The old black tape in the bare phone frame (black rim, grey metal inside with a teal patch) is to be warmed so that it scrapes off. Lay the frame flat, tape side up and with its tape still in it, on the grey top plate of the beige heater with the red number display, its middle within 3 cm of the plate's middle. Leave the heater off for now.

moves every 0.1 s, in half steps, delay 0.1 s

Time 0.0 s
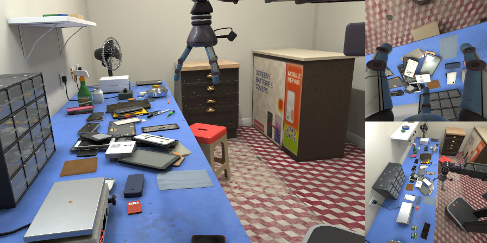C516 R512532483500600500439500420142t500418647i571541647m429541647e537470484

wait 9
R499500502
R493500515500496500500t500506500i495497500m505497500
R485500532500490500500t500512500i490494500m510494500
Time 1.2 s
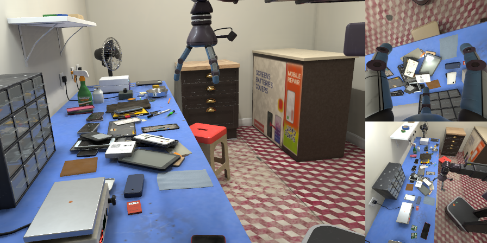C516 R512532483500600500439500420142t500418647i571541647m429541647e537470484

R474500553500484500500t500511500i490494500m510494500
R464500571500478500500t500509499i491495499m509495499
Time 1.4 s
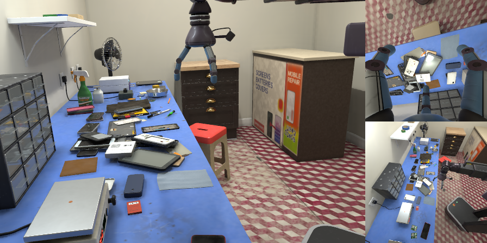C516 R511532486500600500442500418130t500427647i563537647m437537647e536470486

R454500591500472500500t500506500i497498500m503498500
R447500606500468500500t500501500i500501500m500501500
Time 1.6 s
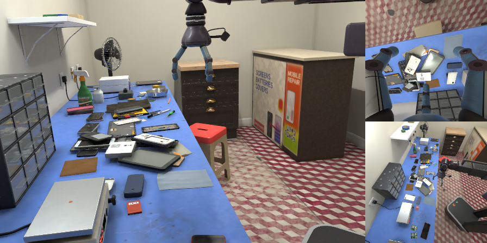C516 R507532492500600500448500415119t500432647i558534647m442534647e533470491

R442500615500466500500t500504502i488493501m512493501
R443500618500464500500t500497500i498499500m502499500
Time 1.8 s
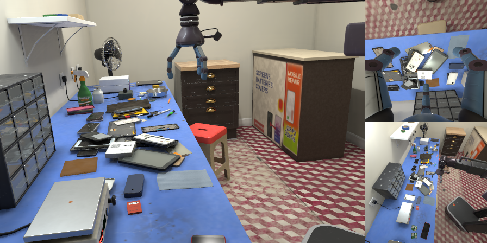C516 R503532502500600499457500410119t500433647i559534647m441534647e529470498

R443500618502464501500t500501500i498499500m502499500
R443500618502464501500t500500499i505503499m495503499
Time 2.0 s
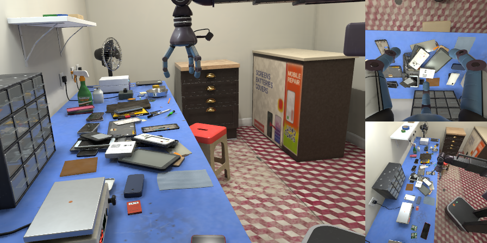C516 R497532512500600499467499406110t500433648i553531647m447531647e523470507

R440500618502464501500
R440500618500464500500
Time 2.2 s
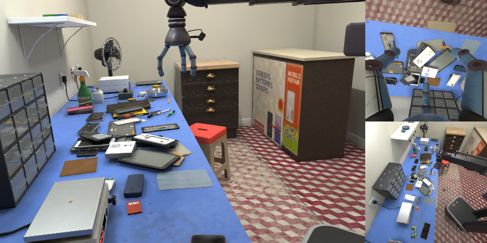C516 R492532522500600499478499403114t500434647i556532647m444532647e518470516

R440500618500464500500i501500500m499500500
R443500618502466501500
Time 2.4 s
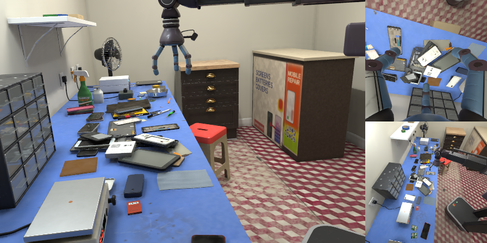C516 R487532533500600499489499401115t500434647i557533647m443533647e513470525

R443500618502466501500
R442500615502466501500
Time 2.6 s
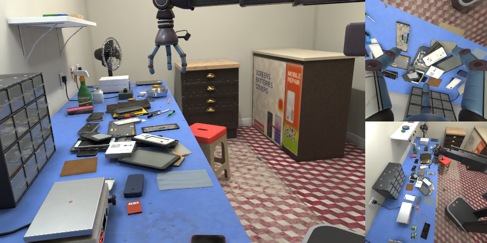C516 R482532543500600499499499400116t500434647i557533647m443533647e507470535

R447500606500468500500
R454500591501472498500
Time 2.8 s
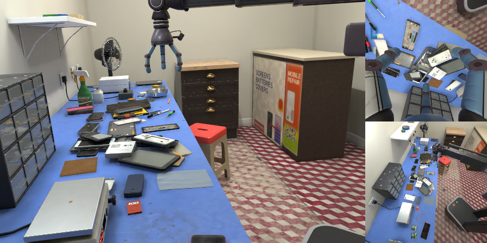C516 R477532553500600499510499400116t500434647i557533647m443533647e502470544

R464500571503478500500
R475500551502484501500
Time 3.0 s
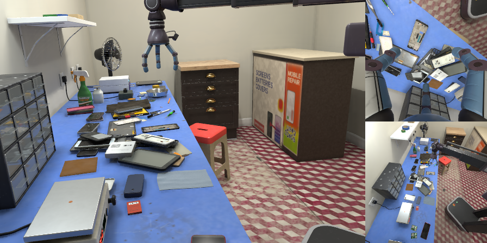C516 R473532561500600499518499402116t500434647i557533647m443533647e497470552

R485500532502490501500
hold
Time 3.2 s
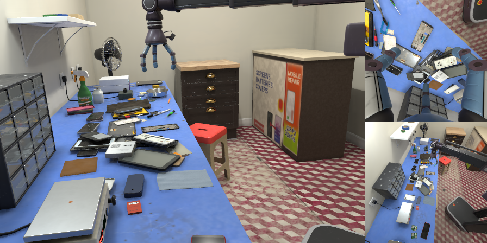C516 R471532566500600500523500403116t500434647i557533647m443533647e494470556

hold
hold
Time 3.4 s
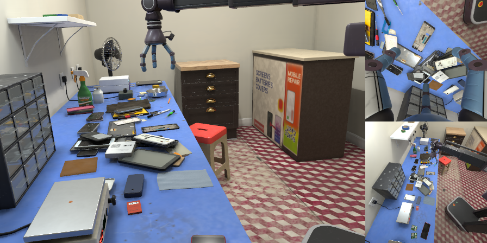C516 R470532567500600500524500403116t500434647i557533647m443533647e494470558

hold
R500504500
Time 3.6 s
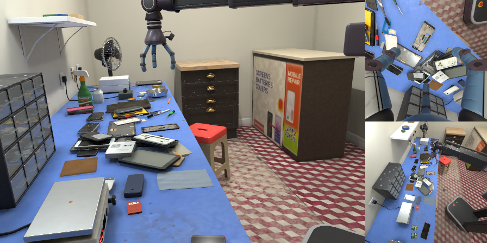C516 R470532567500600500524500403116t500434647i557533647m443533647e494470557

R500514500e499514502
R500526500e499526502
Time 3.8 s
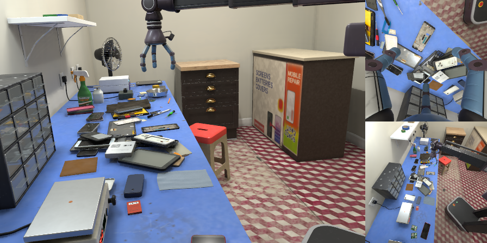C516 R470532567500600500524500403116t500434647i557533647m443533647e494471557

R500538500e499540502
R500550500e499546502
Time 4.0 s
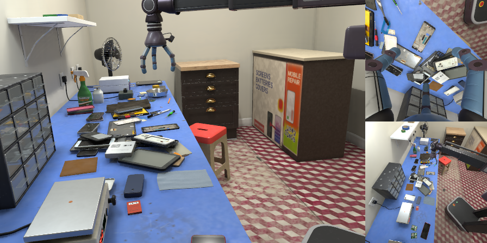C516 R470535567500600500524500403116t500434647i557533647m443533647e494472557

R500560500e499552502
R500568500e499556502
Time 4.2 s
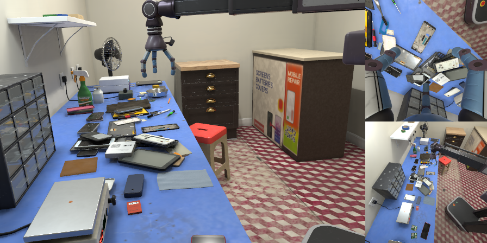C516 R470539567500600500524500403116t500434647i557533647m443533647e494476557

R500568500e499556502
R500568500e499554502
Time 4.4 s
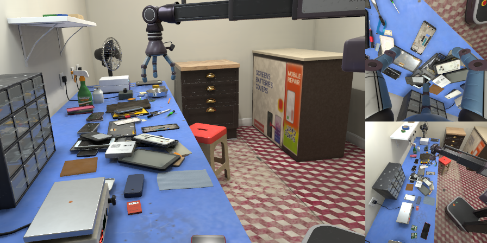C516 R470544567500600500524500403116t500434647i557533647m443533647e494481557

R500566500e499554502
R500570500e499554502
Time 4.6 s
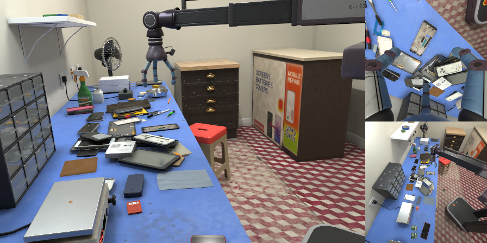C516 R470549567500600500524500403116t500434647i557533647m443533647e494486557

R500568500e499554502
R500568500e499554502
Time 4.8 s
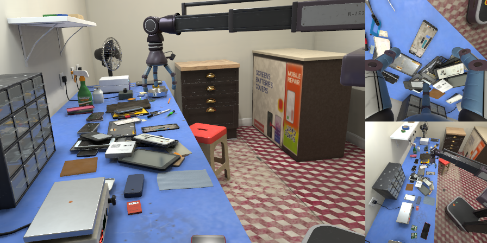C516 R470554567500600500524500403116t500434647i557533647m443533647e494491557

R500568500e499554502
R500568500e499554502
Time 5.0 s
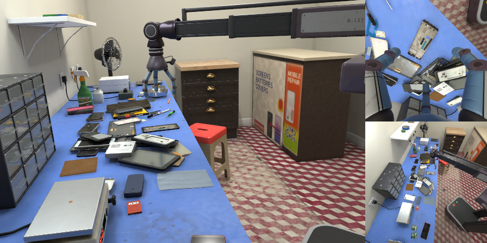C516 R470559567500600500524500403116t500434647i557533647m443533647e494496557

R500566500e499554502
R500568500e499554502
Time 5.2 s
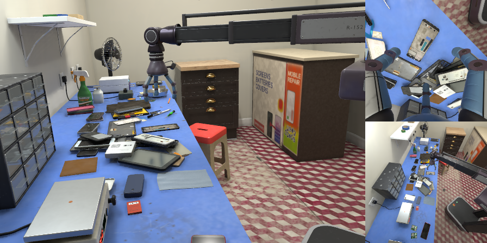C516 R470564567500600500524500403116t500434647i557533647m443533647e494501557

R500570500e499554502
R500566500e499554502
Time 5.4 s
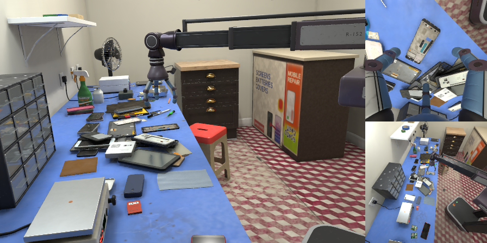C516 R470569567500600500524500403116t500434647i557533647m443533647e494506557

R500568500e499554502
R500568500e499554502
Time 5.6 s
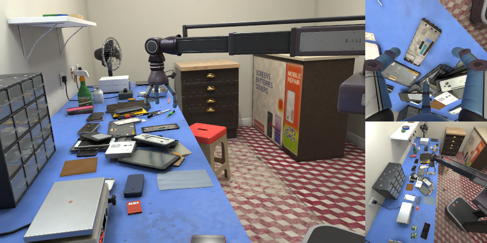C516 R470574567500600500524500403116t500434647i557533647m443533647e494511557

R500568500e499554502
R500568500e499554502
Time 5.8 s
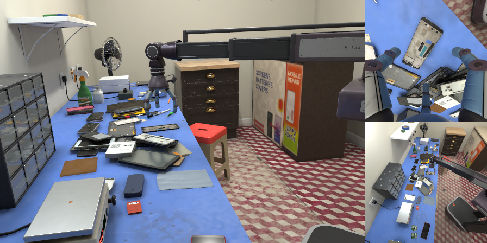C516 R470579567500600500524500403116t500434647i557533647m443533647e494516557

R500562500e499554502
R500552500e499552502
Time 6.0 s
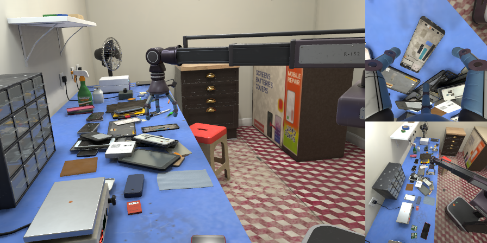C516 R470584567500600500524500403116t500434647i557533647m443533647e494521557

R500540500e499540502
R500522500
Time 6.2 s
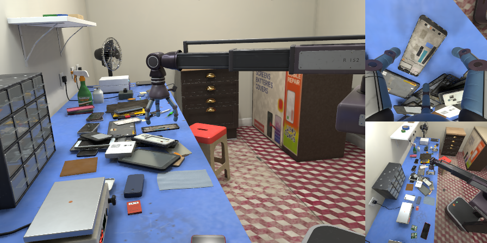C516 R470589567500600500524500403116t500434647i557533647m443533647e494526557

hold
hold
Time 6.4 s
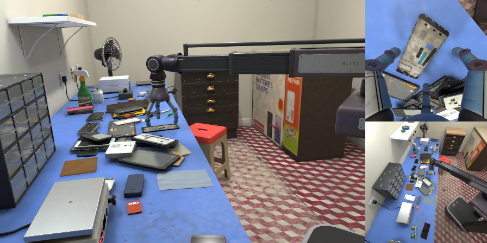C516 R470591567500600500524500403116t500434647i557533647m443533647e494529557

hold
R499500502
R498500506
R497500508
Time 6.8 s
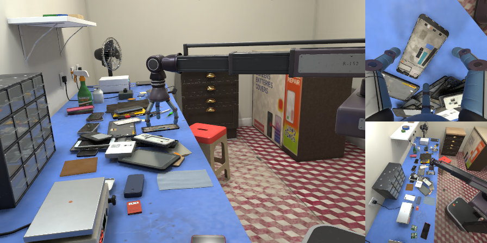C516 R470590567500600500524500403116t500434647i557533647m443533647e494529557

R497500508
hold
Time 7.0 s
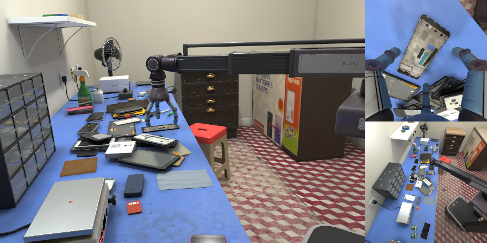C516 R470591567500600500524500403116t500434647i557533647m443533647e493529558

hold
hold
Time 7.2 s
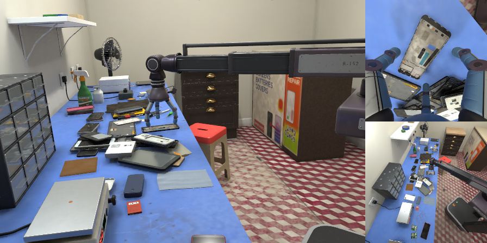C516 R470591568500600500524500403116t500434647i557533647m443533647e493529558

hold
R500510500e499510502
R500526500e499526502
R500540500e499540502
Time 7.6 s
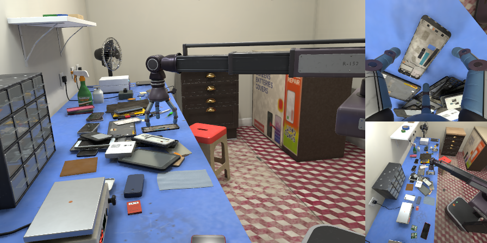C516 R470591568500600500524500403116t500434647i557533647m443533647e493529558

R500542500e499542502
R500530500e499530502
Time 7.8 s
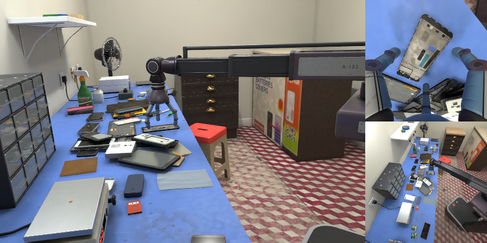C516 R470594568500600500524500403116t500434647i557533647m443533647e493532558

hold
hold
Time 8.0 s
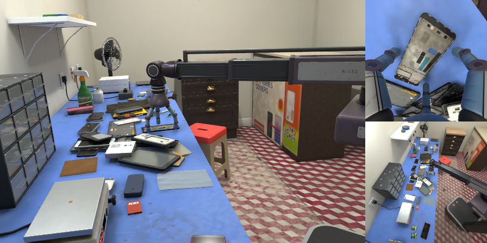C516 R470597568500600500524500403116t500434647i557533647m443533647e493536558

hold
Rt500504500i497499500m503499500
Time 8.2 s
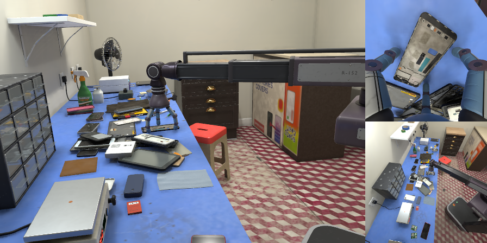C516 R470598568500600500524500403116t500434647i557533647m443533647e493536558

Rt500509500i493496500m507496500
Rt500512500i490494500m510494500
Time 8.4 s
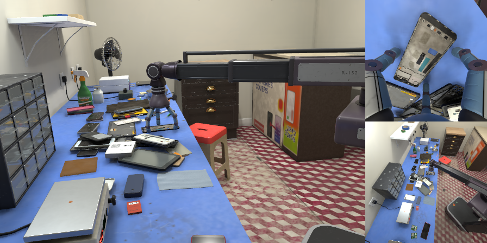C516 R470598568500600500524500403113t500436647i556532647m444532647e493536558

Ri490494500m510494500
Rt500506500i490494500m510494500
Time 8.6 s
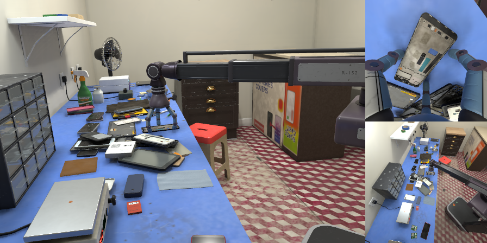C516 R470598568500600500524500403098t500444647i550529647m450529647e493536558

Rt500494500i490494500m510494500
Rt500491500i490494500m510494500
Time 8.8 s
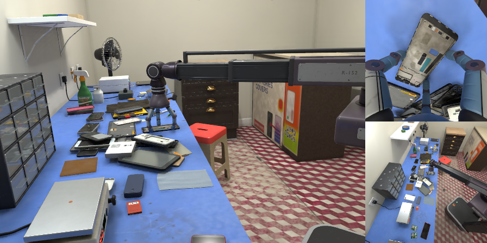C516 R470598568500600500524500403090t500445647i545526647m455526647e493536558

Ri490494500m510494500
Rt500504500i499499500m501499500
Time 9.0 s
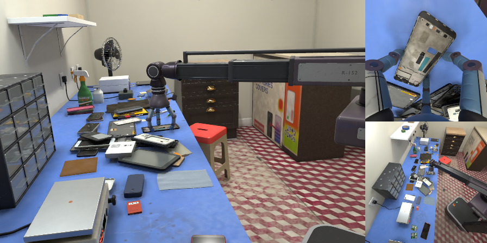C516 R470598568500600500524500403085t500439647i539522647m461523647e493536558

Rt500513500i495497499m505497499
Rm505497499
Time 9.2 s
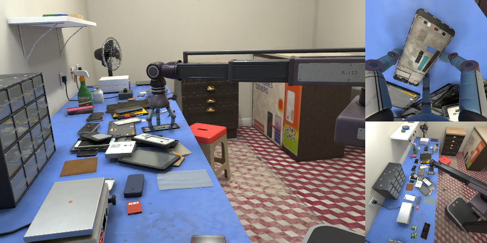C516 R470598568500600500524500403081t500439647i537521647m463522647e493536558

Rt500511500i494497499m507496499
Rt500510500i493496499m508495499
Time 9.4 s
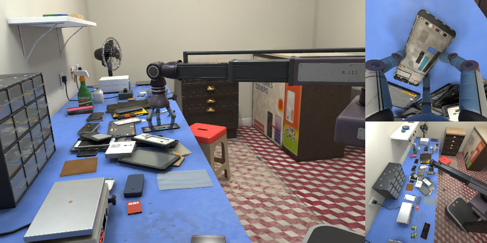C516 R470598568500600501524501403073t500447647i534520646m465521646e493536558

Rt500510499i492495498m508494498
Rt500511499i492494498m508493498
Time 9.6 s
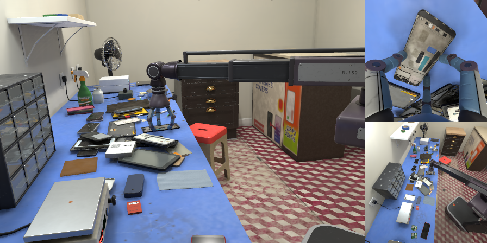C516 R470598568500600501524501403069t500448647i532520646m468521646e493536558

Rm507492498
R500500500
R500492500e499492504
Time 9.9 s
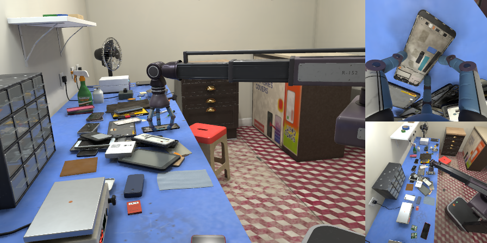C516 R470598568500600501524501403067t500448647i529520646m470521646e493536558

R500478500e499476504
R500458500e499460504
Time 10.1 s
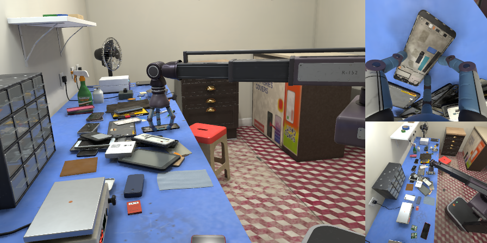C516 R470597568500600501524501403065t500448647i528521645m471521646e493536558

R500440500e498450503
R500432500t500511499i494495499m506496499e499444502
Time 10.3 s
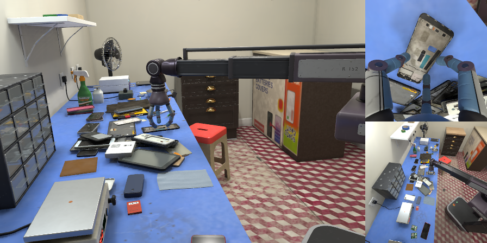C516 R470593568500600500524500403052t500457646i526516644m474515645e493533558

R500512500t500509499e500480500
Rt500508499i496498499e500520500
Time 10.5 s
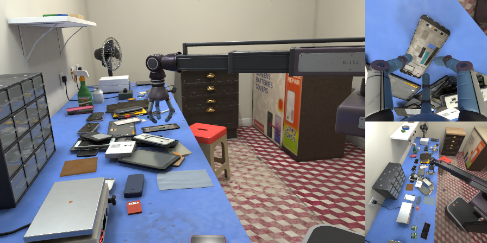C516 R470588568500600500524500403045t500462646i523514644m477513644e493528558

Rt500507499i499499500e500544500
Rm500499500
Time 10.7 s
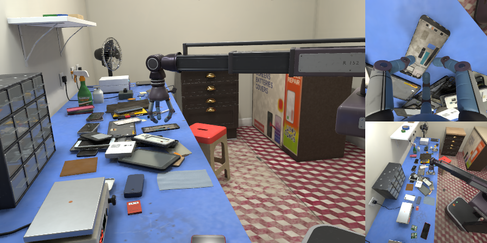C516 R470591568500600500524500403038t500467645i521512644m479512644e493528558

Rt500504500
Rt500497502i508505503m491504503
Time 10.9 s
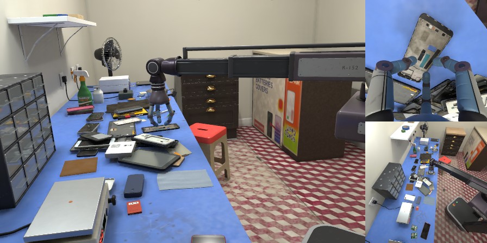C516 R470594568500600500524500403036t500470645i521512644m479512644e493532558

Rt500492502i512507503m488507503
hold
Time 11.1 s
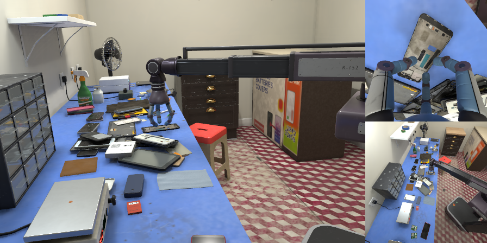C516 R470594568500600500524500403042t500469646i524514645m476514645e493532558

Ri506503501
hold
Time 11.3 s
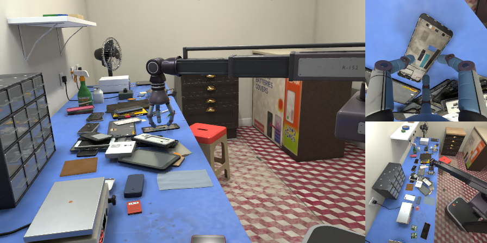C516 R470594568500600500524500403056t500464646i531518647m469518647e493532558

Rt500496500i503502500m497502500
R500500500500498500500t500491500i508505500m492505500
R502500501500496500500t500486500i512507500m488507500
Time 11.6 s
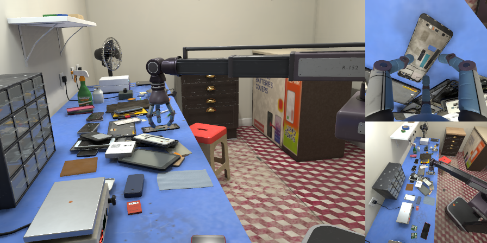C516 R470594568500600500524500403059t500462647i533519647m467519647e493532558

R503500500500494500500t500483500i515509500m485509500
R503500500500494500500t500482500i516509500m484509500
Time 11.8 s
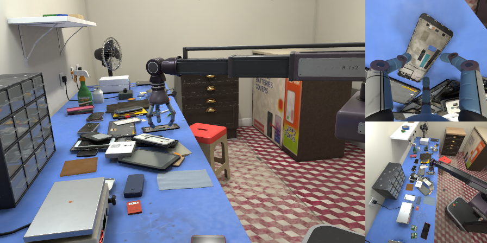C516 R470594568500600500525500403073t500455647i538522647m462522647e493532558

Rt500485500i514508500m486508500
hold
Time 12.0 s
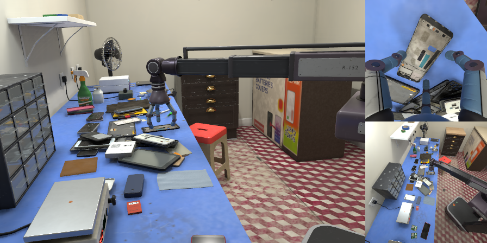C516 R470594568500600500527500404095t500444647i548528647m452528647e493532558

hold
hold
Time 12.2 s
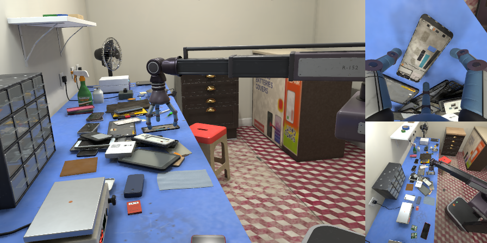C516 R470594568500600500527500404112t500436647i555532647m445532647e493532558

hold
R500502500
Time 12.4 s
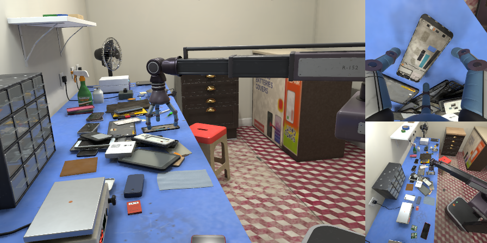C516 R470594568500600500527500404114t500435647i556533647m444533647e493532558

R500512500e499512502
R500524500e499524502
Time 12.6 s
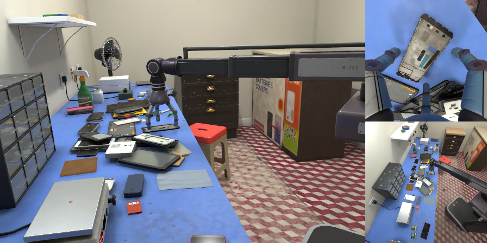C516 R470594568500600500527500404114t500435647i556533647m444533647e493532558

R500528500e499528502
R500520500e499520502
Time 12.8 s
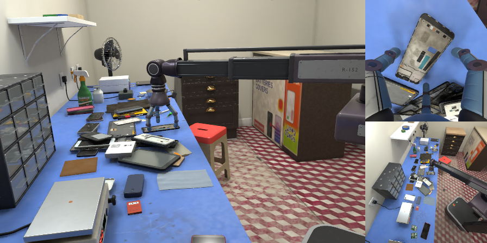C516 R470596568500600500527500404114t500435647i556533647m444533647e493534558

hold
hold
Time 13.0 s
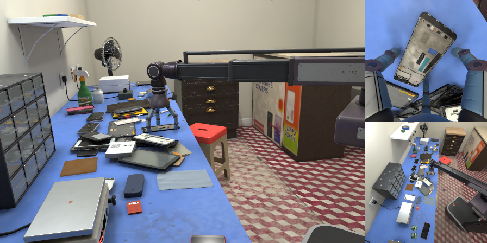C516 R470598568500600500527500404114t500435647i556533647m444533647e493536558

hold
Rt500506500i497498500m503498500
Rt500512500i492495500m508495500
Rt500512500i491495500m509495500
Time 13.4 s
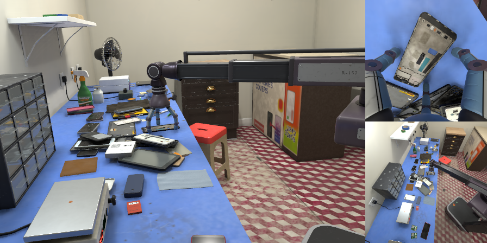C516 R470598568500600500527500404113t500435647i556532647m444532647e493536558

Rt500508500i491495500m510495500
Rt500504500i491495500m510495500
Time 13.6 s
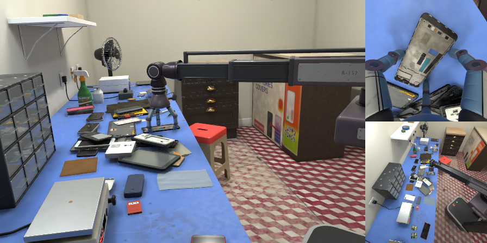C516 R470598568500600500527500404099t500444647i550529647m450529647e493536558

Rt500491500i491494500m510494500
Ri491494500m510493500
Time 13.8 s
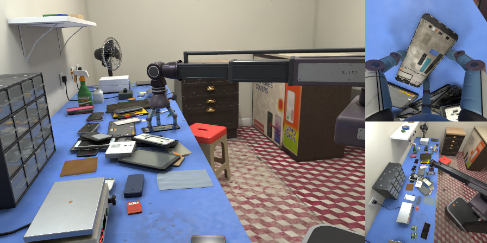C516 R470598568500600500527500404091t500446647i546527647m454527647e493536558

Ri490494500m510493500
Rt500506500i499499500m501499500
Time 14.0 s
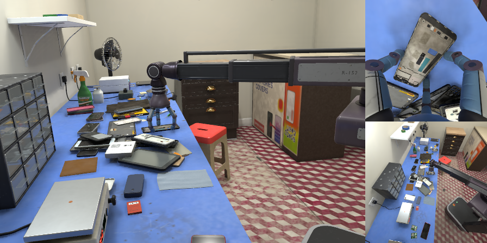C516 R470598568500600500527500404087t500439647i541524647m460524647e493536558

Rt500513500i495497499m505497499
Rt500514499i495497498m505497498
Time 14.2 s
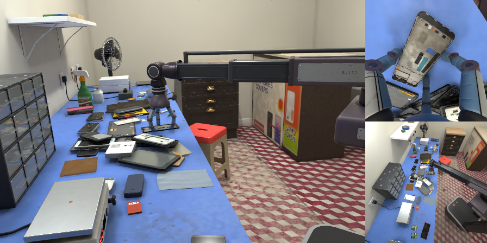C516 R470598568500600500527500404082t500438647i537522647m464521647e493536558

Rt500512499i494496498m506496498
Rt500510500i493495499m507495499
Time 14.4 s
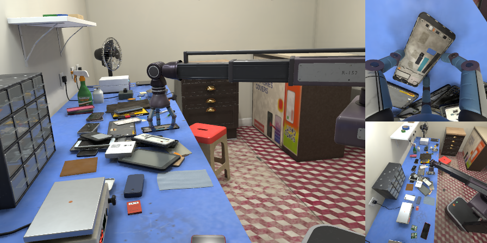C516 R470598568500600501527501404074t500446646i535521646m466521646e493536558

Rt500509500i493495499m507495499
Rt500510500i493494499m507494499
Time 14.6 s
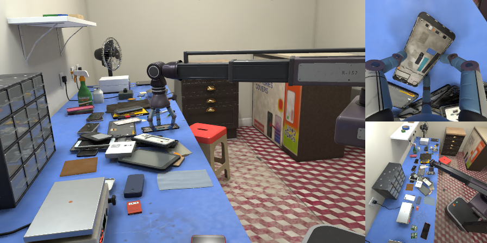C516 R470598568500600501527501404070t500448646i533521646m468521646e493536558

Ri493494498m507494498
hold
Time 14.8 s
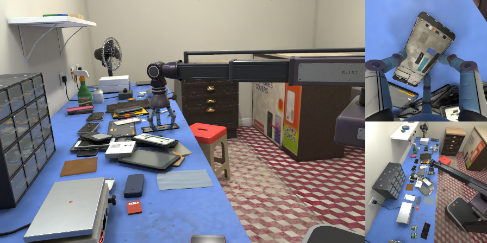C516 R470598568500600501527501404067t500448646i531521646m470521646e493536558

hold
R499498502
R499488502e499488504
R499472502e499472504
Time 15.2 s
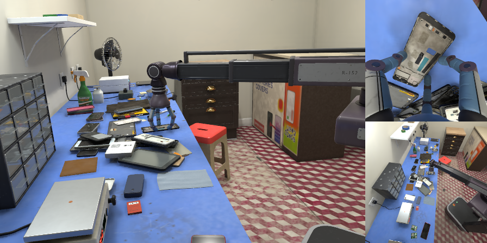C516 R470598568500600501527501404065t500448646i529521645m472521645e493536558

R500452500e498458503
R500438500e499448502
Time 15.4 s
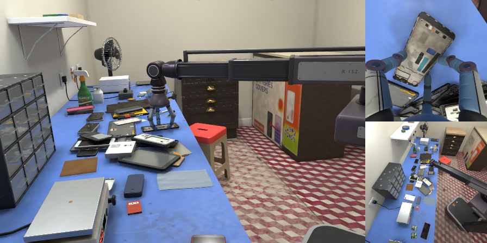C516 R470596568500600501527501404065t500448647i529521645m472521645e493534558

R500430500e500444500
R500430500e500444500
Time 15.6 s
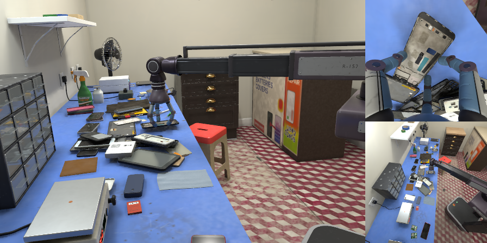C516 R470591568500600500527500404065t500448647i529521645m472521645e493530558

R500430500e500446500
R500432500e500446500
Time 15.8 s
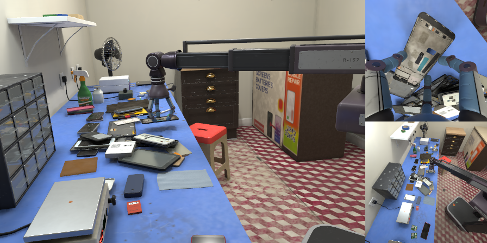C516 R470586568500600500527500404065t500448647i529521645m472521645e493525558

R500430500e500446500
R500432500e500446500
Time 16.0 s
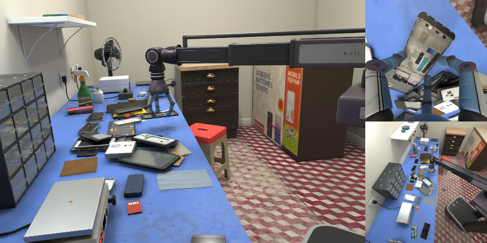C516 R470581568500600500527500404065t500448647i528521645m472521645e493520558

R500438500e500446500
R500452500e500452500
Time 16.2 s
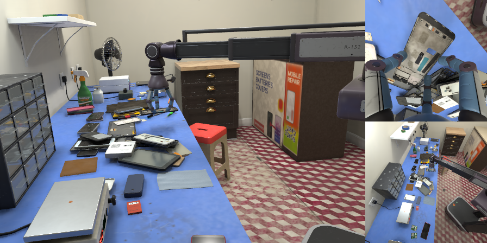C516 R470576568500600500527500404065t500448647i528521645m472521645e493515558

hold
hold
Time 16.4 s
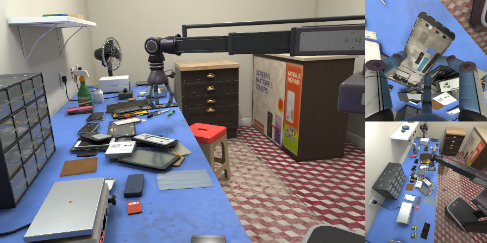C516 R470572568500600500527500404065t500448647i528521645m472521645e493510558

hold
R500500497
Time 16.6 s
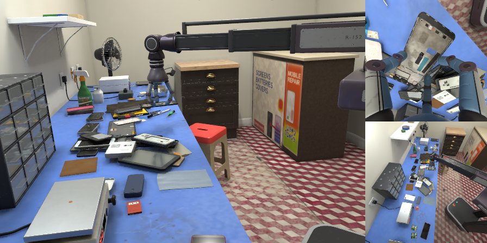C516 R470570568500600500527500404065t500448647i528521645m472521645e493509558

R498498483500496500500
R494498465500492500500
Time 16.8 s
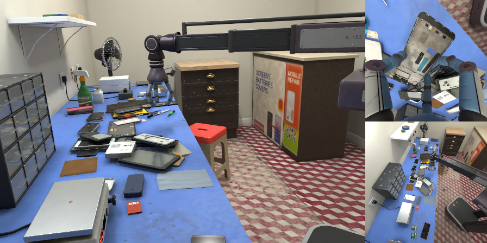C516 R470570568500600500527500404065t500448647i528521645m472521645e493509558

R490500441500486500500
R486500420500482500500
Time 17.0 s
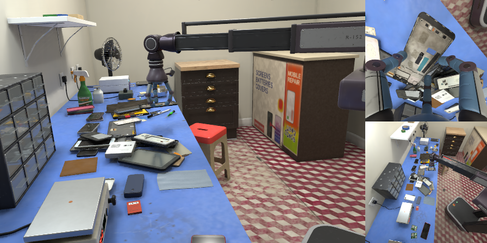C516 R469570564500600500530500405065t500448647i528521645m472521645e493509556

R484500398500476500500
R480500380500472500500
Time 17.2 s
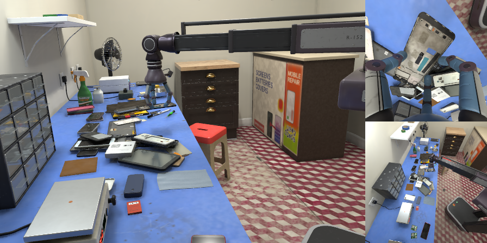C516 R468570557500600500536500407065t500448647i528521645m472521645e492509551

R479500369500470500500
R477500367500468500500
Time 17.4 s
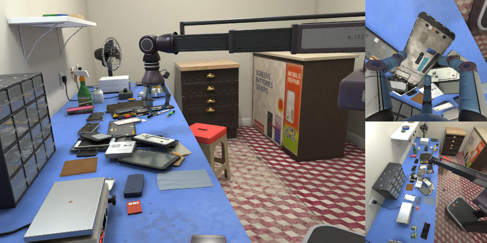C516 R466570546500600501544501410065t500448647i528521645m472521645e491509542

R477500367498468499500
R477498367497468500500
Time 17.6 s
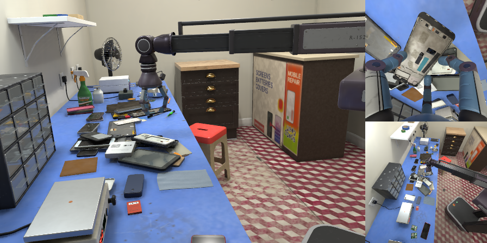C516 R464570534500600501552501415065t500448647i528521645m472521645e489509531

R478500366497470500500
R478500366499470502500
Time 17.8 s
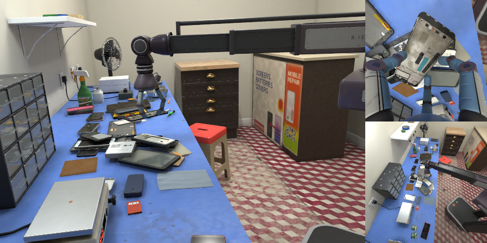C516 R462570523500600500560500420065t500448647i528521645m472521645e487509521

R478500366500470500500
R477500367500468500500
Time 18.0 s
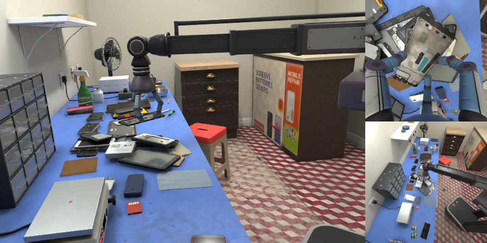C516 R460570511500600500567500426065t500448647i528521645m472521645e486509511

R477498367500468500500
R477498367500468500500
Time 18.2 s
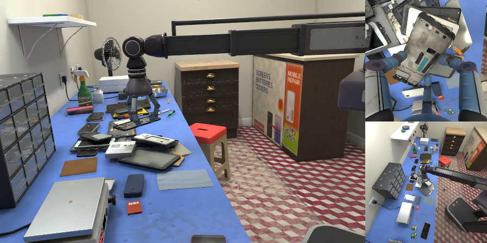C516 R458570499500600500574500433065t500448647i528521645m472521645e484509500

R478498366500470500500
R478500366500470500500
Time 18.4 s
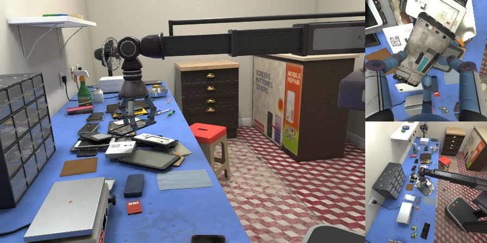C516 R456570487500600501580500441065t500448647i528521645m472521645e482509490

R478500366497470500500
R477500367497468500500
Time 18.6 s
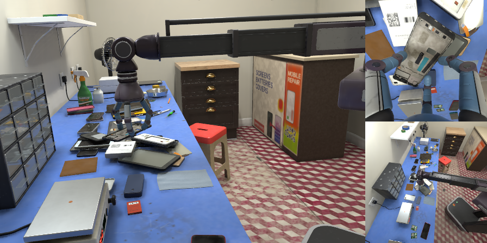C516 R454570475500600501586500448065t500448647i528521645m472521645e480509480

R477500367497468500500
R477500367500468500500
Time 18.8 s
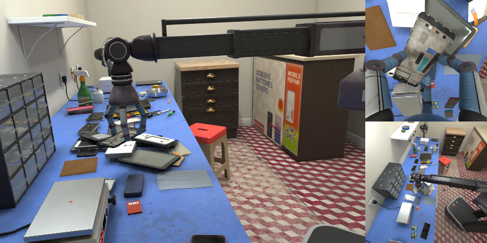C516 R452570464500600500590500457065t500448647i528521645m472521645e478509469

R477500367500470500500
R477500367500470500500
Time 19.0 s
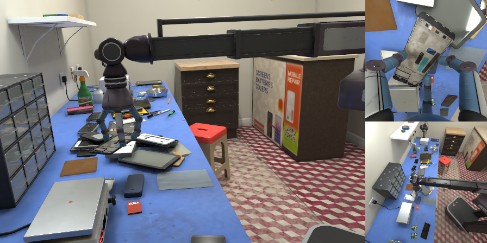C516 R450570452500600500594500466065t500448647i528521645m472521645e475509459

R478500366500470500500
R478500366500470500500
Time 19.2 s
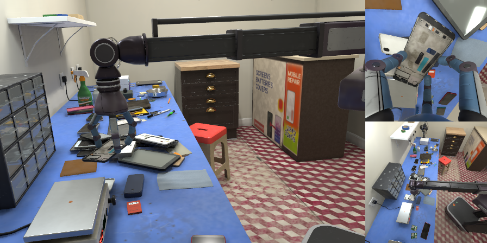C516 R448570440500600500597500474065t500448647i528521645m472521645e473509449

R478500366500470500500
R477500367499468502500
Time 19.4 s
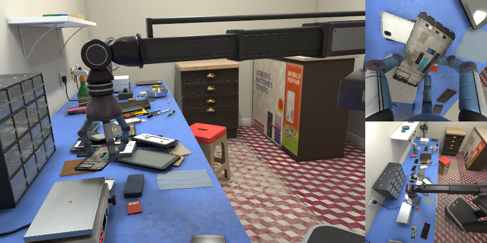C516 R446570428500600501599500484065t500448647i528521645m472521645e471509438

R477500367499468502500
R478500370497470500500
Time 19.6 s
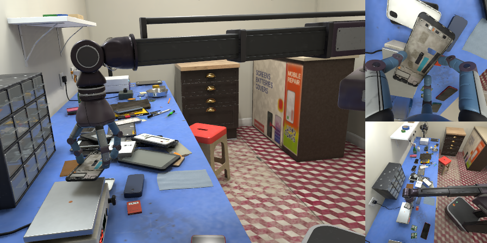C516 R444570416500600501600500493065t500448647i528521645m472521645e469509427

R480500380498472499500
R482500397500476500500
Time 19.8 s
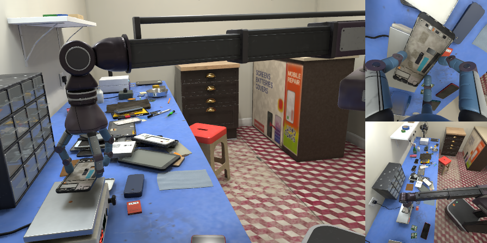C516 R442570405500600500600500502065t500448647i528521645m472521645e466509417

R486500418500480500500
R490500441500486500500
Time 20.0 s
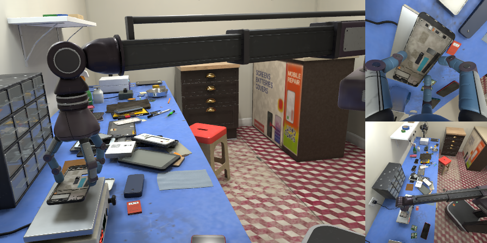C516 R441570396500600500600500510065t500448647i528521645m472521645e464509408

R494500465
hold
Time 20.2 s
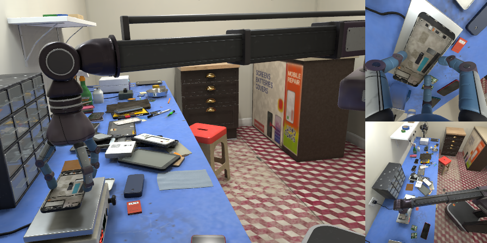C516 R440570391500600500599500514065t500448647i528521645m472521645e463509402

hold
hold
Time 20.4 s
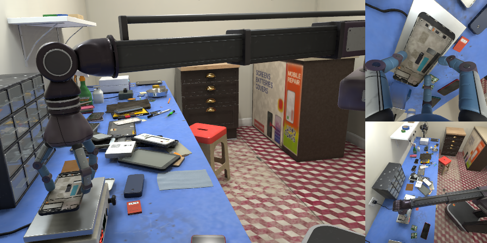C516 R440570390500600500599500515065t500448647i528521645m472521645e462509400

hold
R500510500e502512501
R500526500e502526501
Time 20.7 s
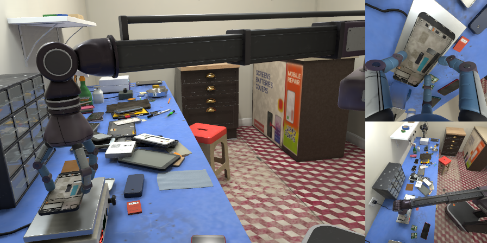C516 R440570390500600500599500514065t500448647i528521645m472521645e463509400

R500540500e502542501
R500544500e502544501
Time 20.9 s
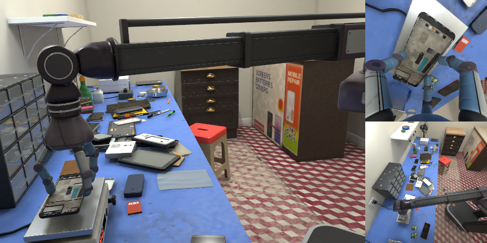C516 R440573390500600500599500514065t500448647i528521645m472521645e463510400

R502532501e502532501
hold
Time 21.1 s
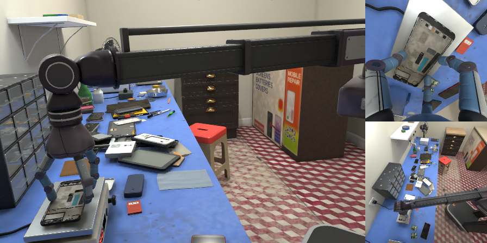C516 R440577390500600500599500514065t500448647i528521645m472521645e463514400

hold
hold
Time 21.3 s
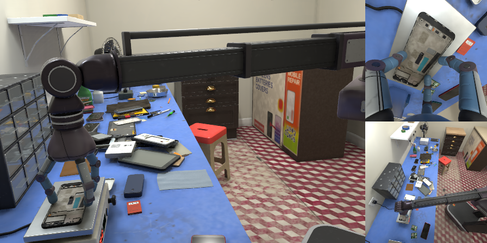C516 R440578390499600500599501514065t500448646i528521645m473521645e463516400

hold
Rt500509499i499496499m501496499
Rt500505500i506500501m494500501
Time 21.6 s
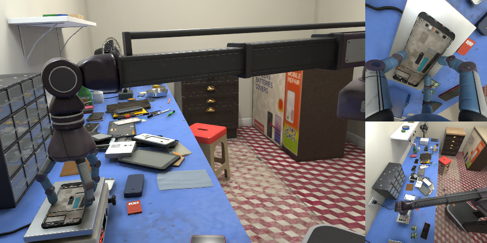C516 R440578390499600500599501514065t500448646i528521645m473521645e463516400

Rt500501500i514504501m485505501
Rt500499500i517506501m483506501
Ri514505501m485505501
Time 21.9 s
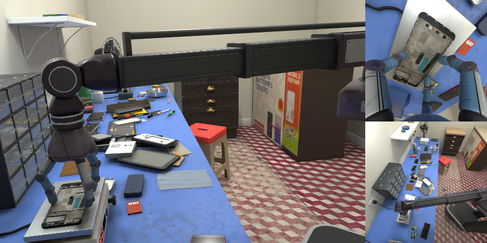C516 R440578390499600500599501514070t500448646i533521646m468521646e463516400

Ri507503500m492503500
Rt500499501m497501500
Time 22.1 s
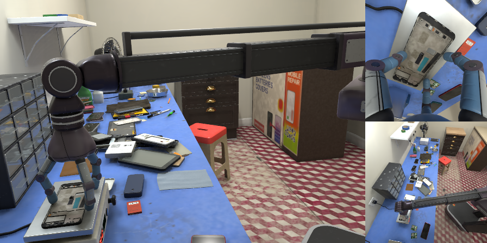C516 R440578390499600500599501514085t500448646i543525646m457526647e463516400

hold
hold
hold
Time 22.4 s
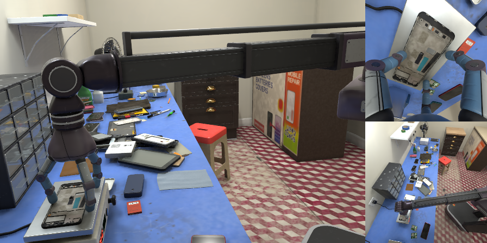C516 R440578390499600500599501514089t500447647i546526646m454526647e463516400

R497498500
R497486500e496486499
R497468500e496468499
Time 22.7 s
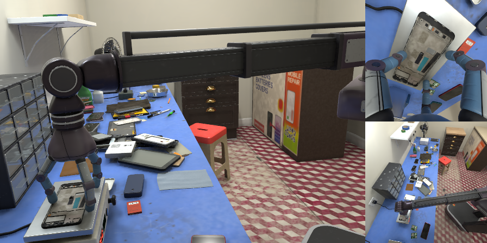C516 R440577390499600500599501514089t500448647i546526646m454526647e463516400

R500448500e497454500
R502434501t500501500e500446500
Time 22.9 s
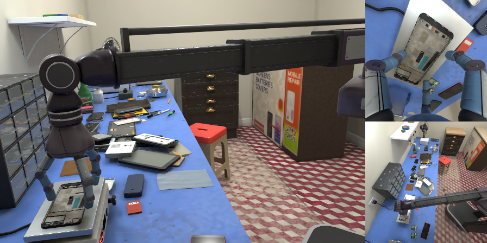C516 R440575390500600500599500514090t500447647i546526646m454526647e463514400

R500432500e500444500
R500432500e500444500
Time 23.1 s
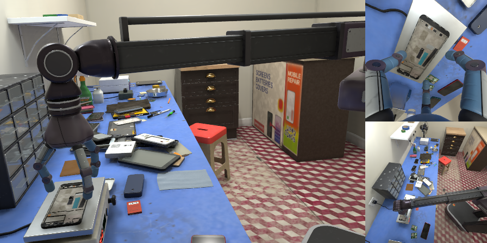C516 R440569390500600500599500514089t500447647i546526646m454526647e463509400

R500432500e500446500
R502432501e502446501
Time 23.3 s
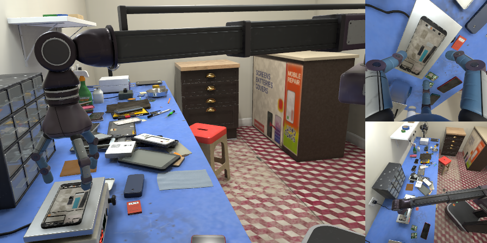C516 R440564390500600500599500514089t500448647i546526646m454526647e463504400

R500440500e502446501
R500454500e502454501
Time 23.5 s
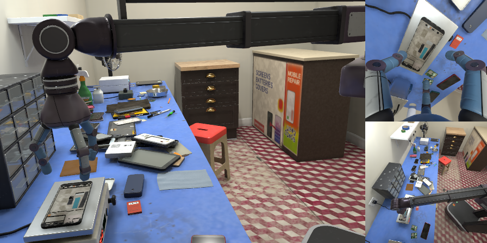C516 R440559390500600500599500514089t500448647i546526646m454526647e463499400

R500472500
hold
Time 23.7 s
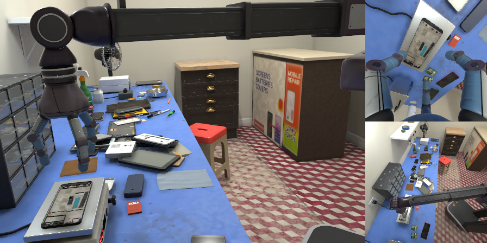C516 R440555390500600500599500514089t500448647i546526646m454526647e463494400

hold
hold
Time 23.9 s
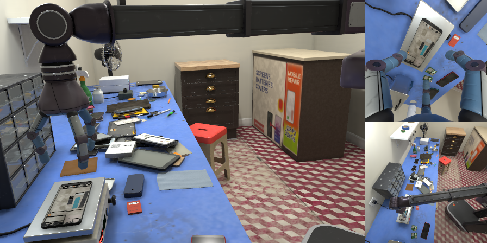C516 R440555390500600500599500514089t500448647i546526646m454526647e463493400

hold
hold
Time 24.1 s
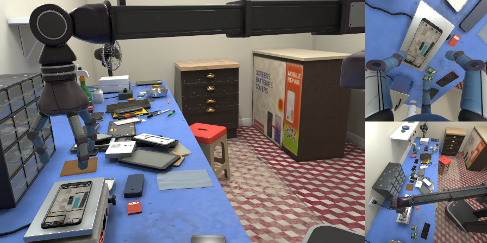C516 R440555390500600500599500514089t500448647i546526646m454526647e463493400

hold
hold
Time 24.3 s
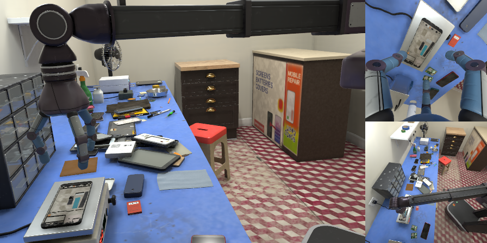C516 R440555390500600500599500514089t500448647i546526646m454526647e463493400

hold
hold
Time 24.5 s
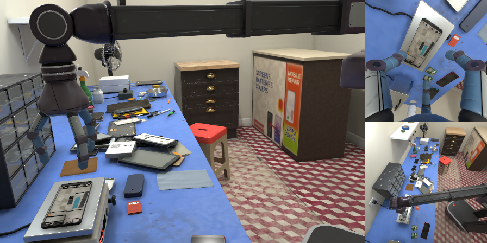C516 R440555390500600500599500514089t500448647i546526646m454526647e463493400

done
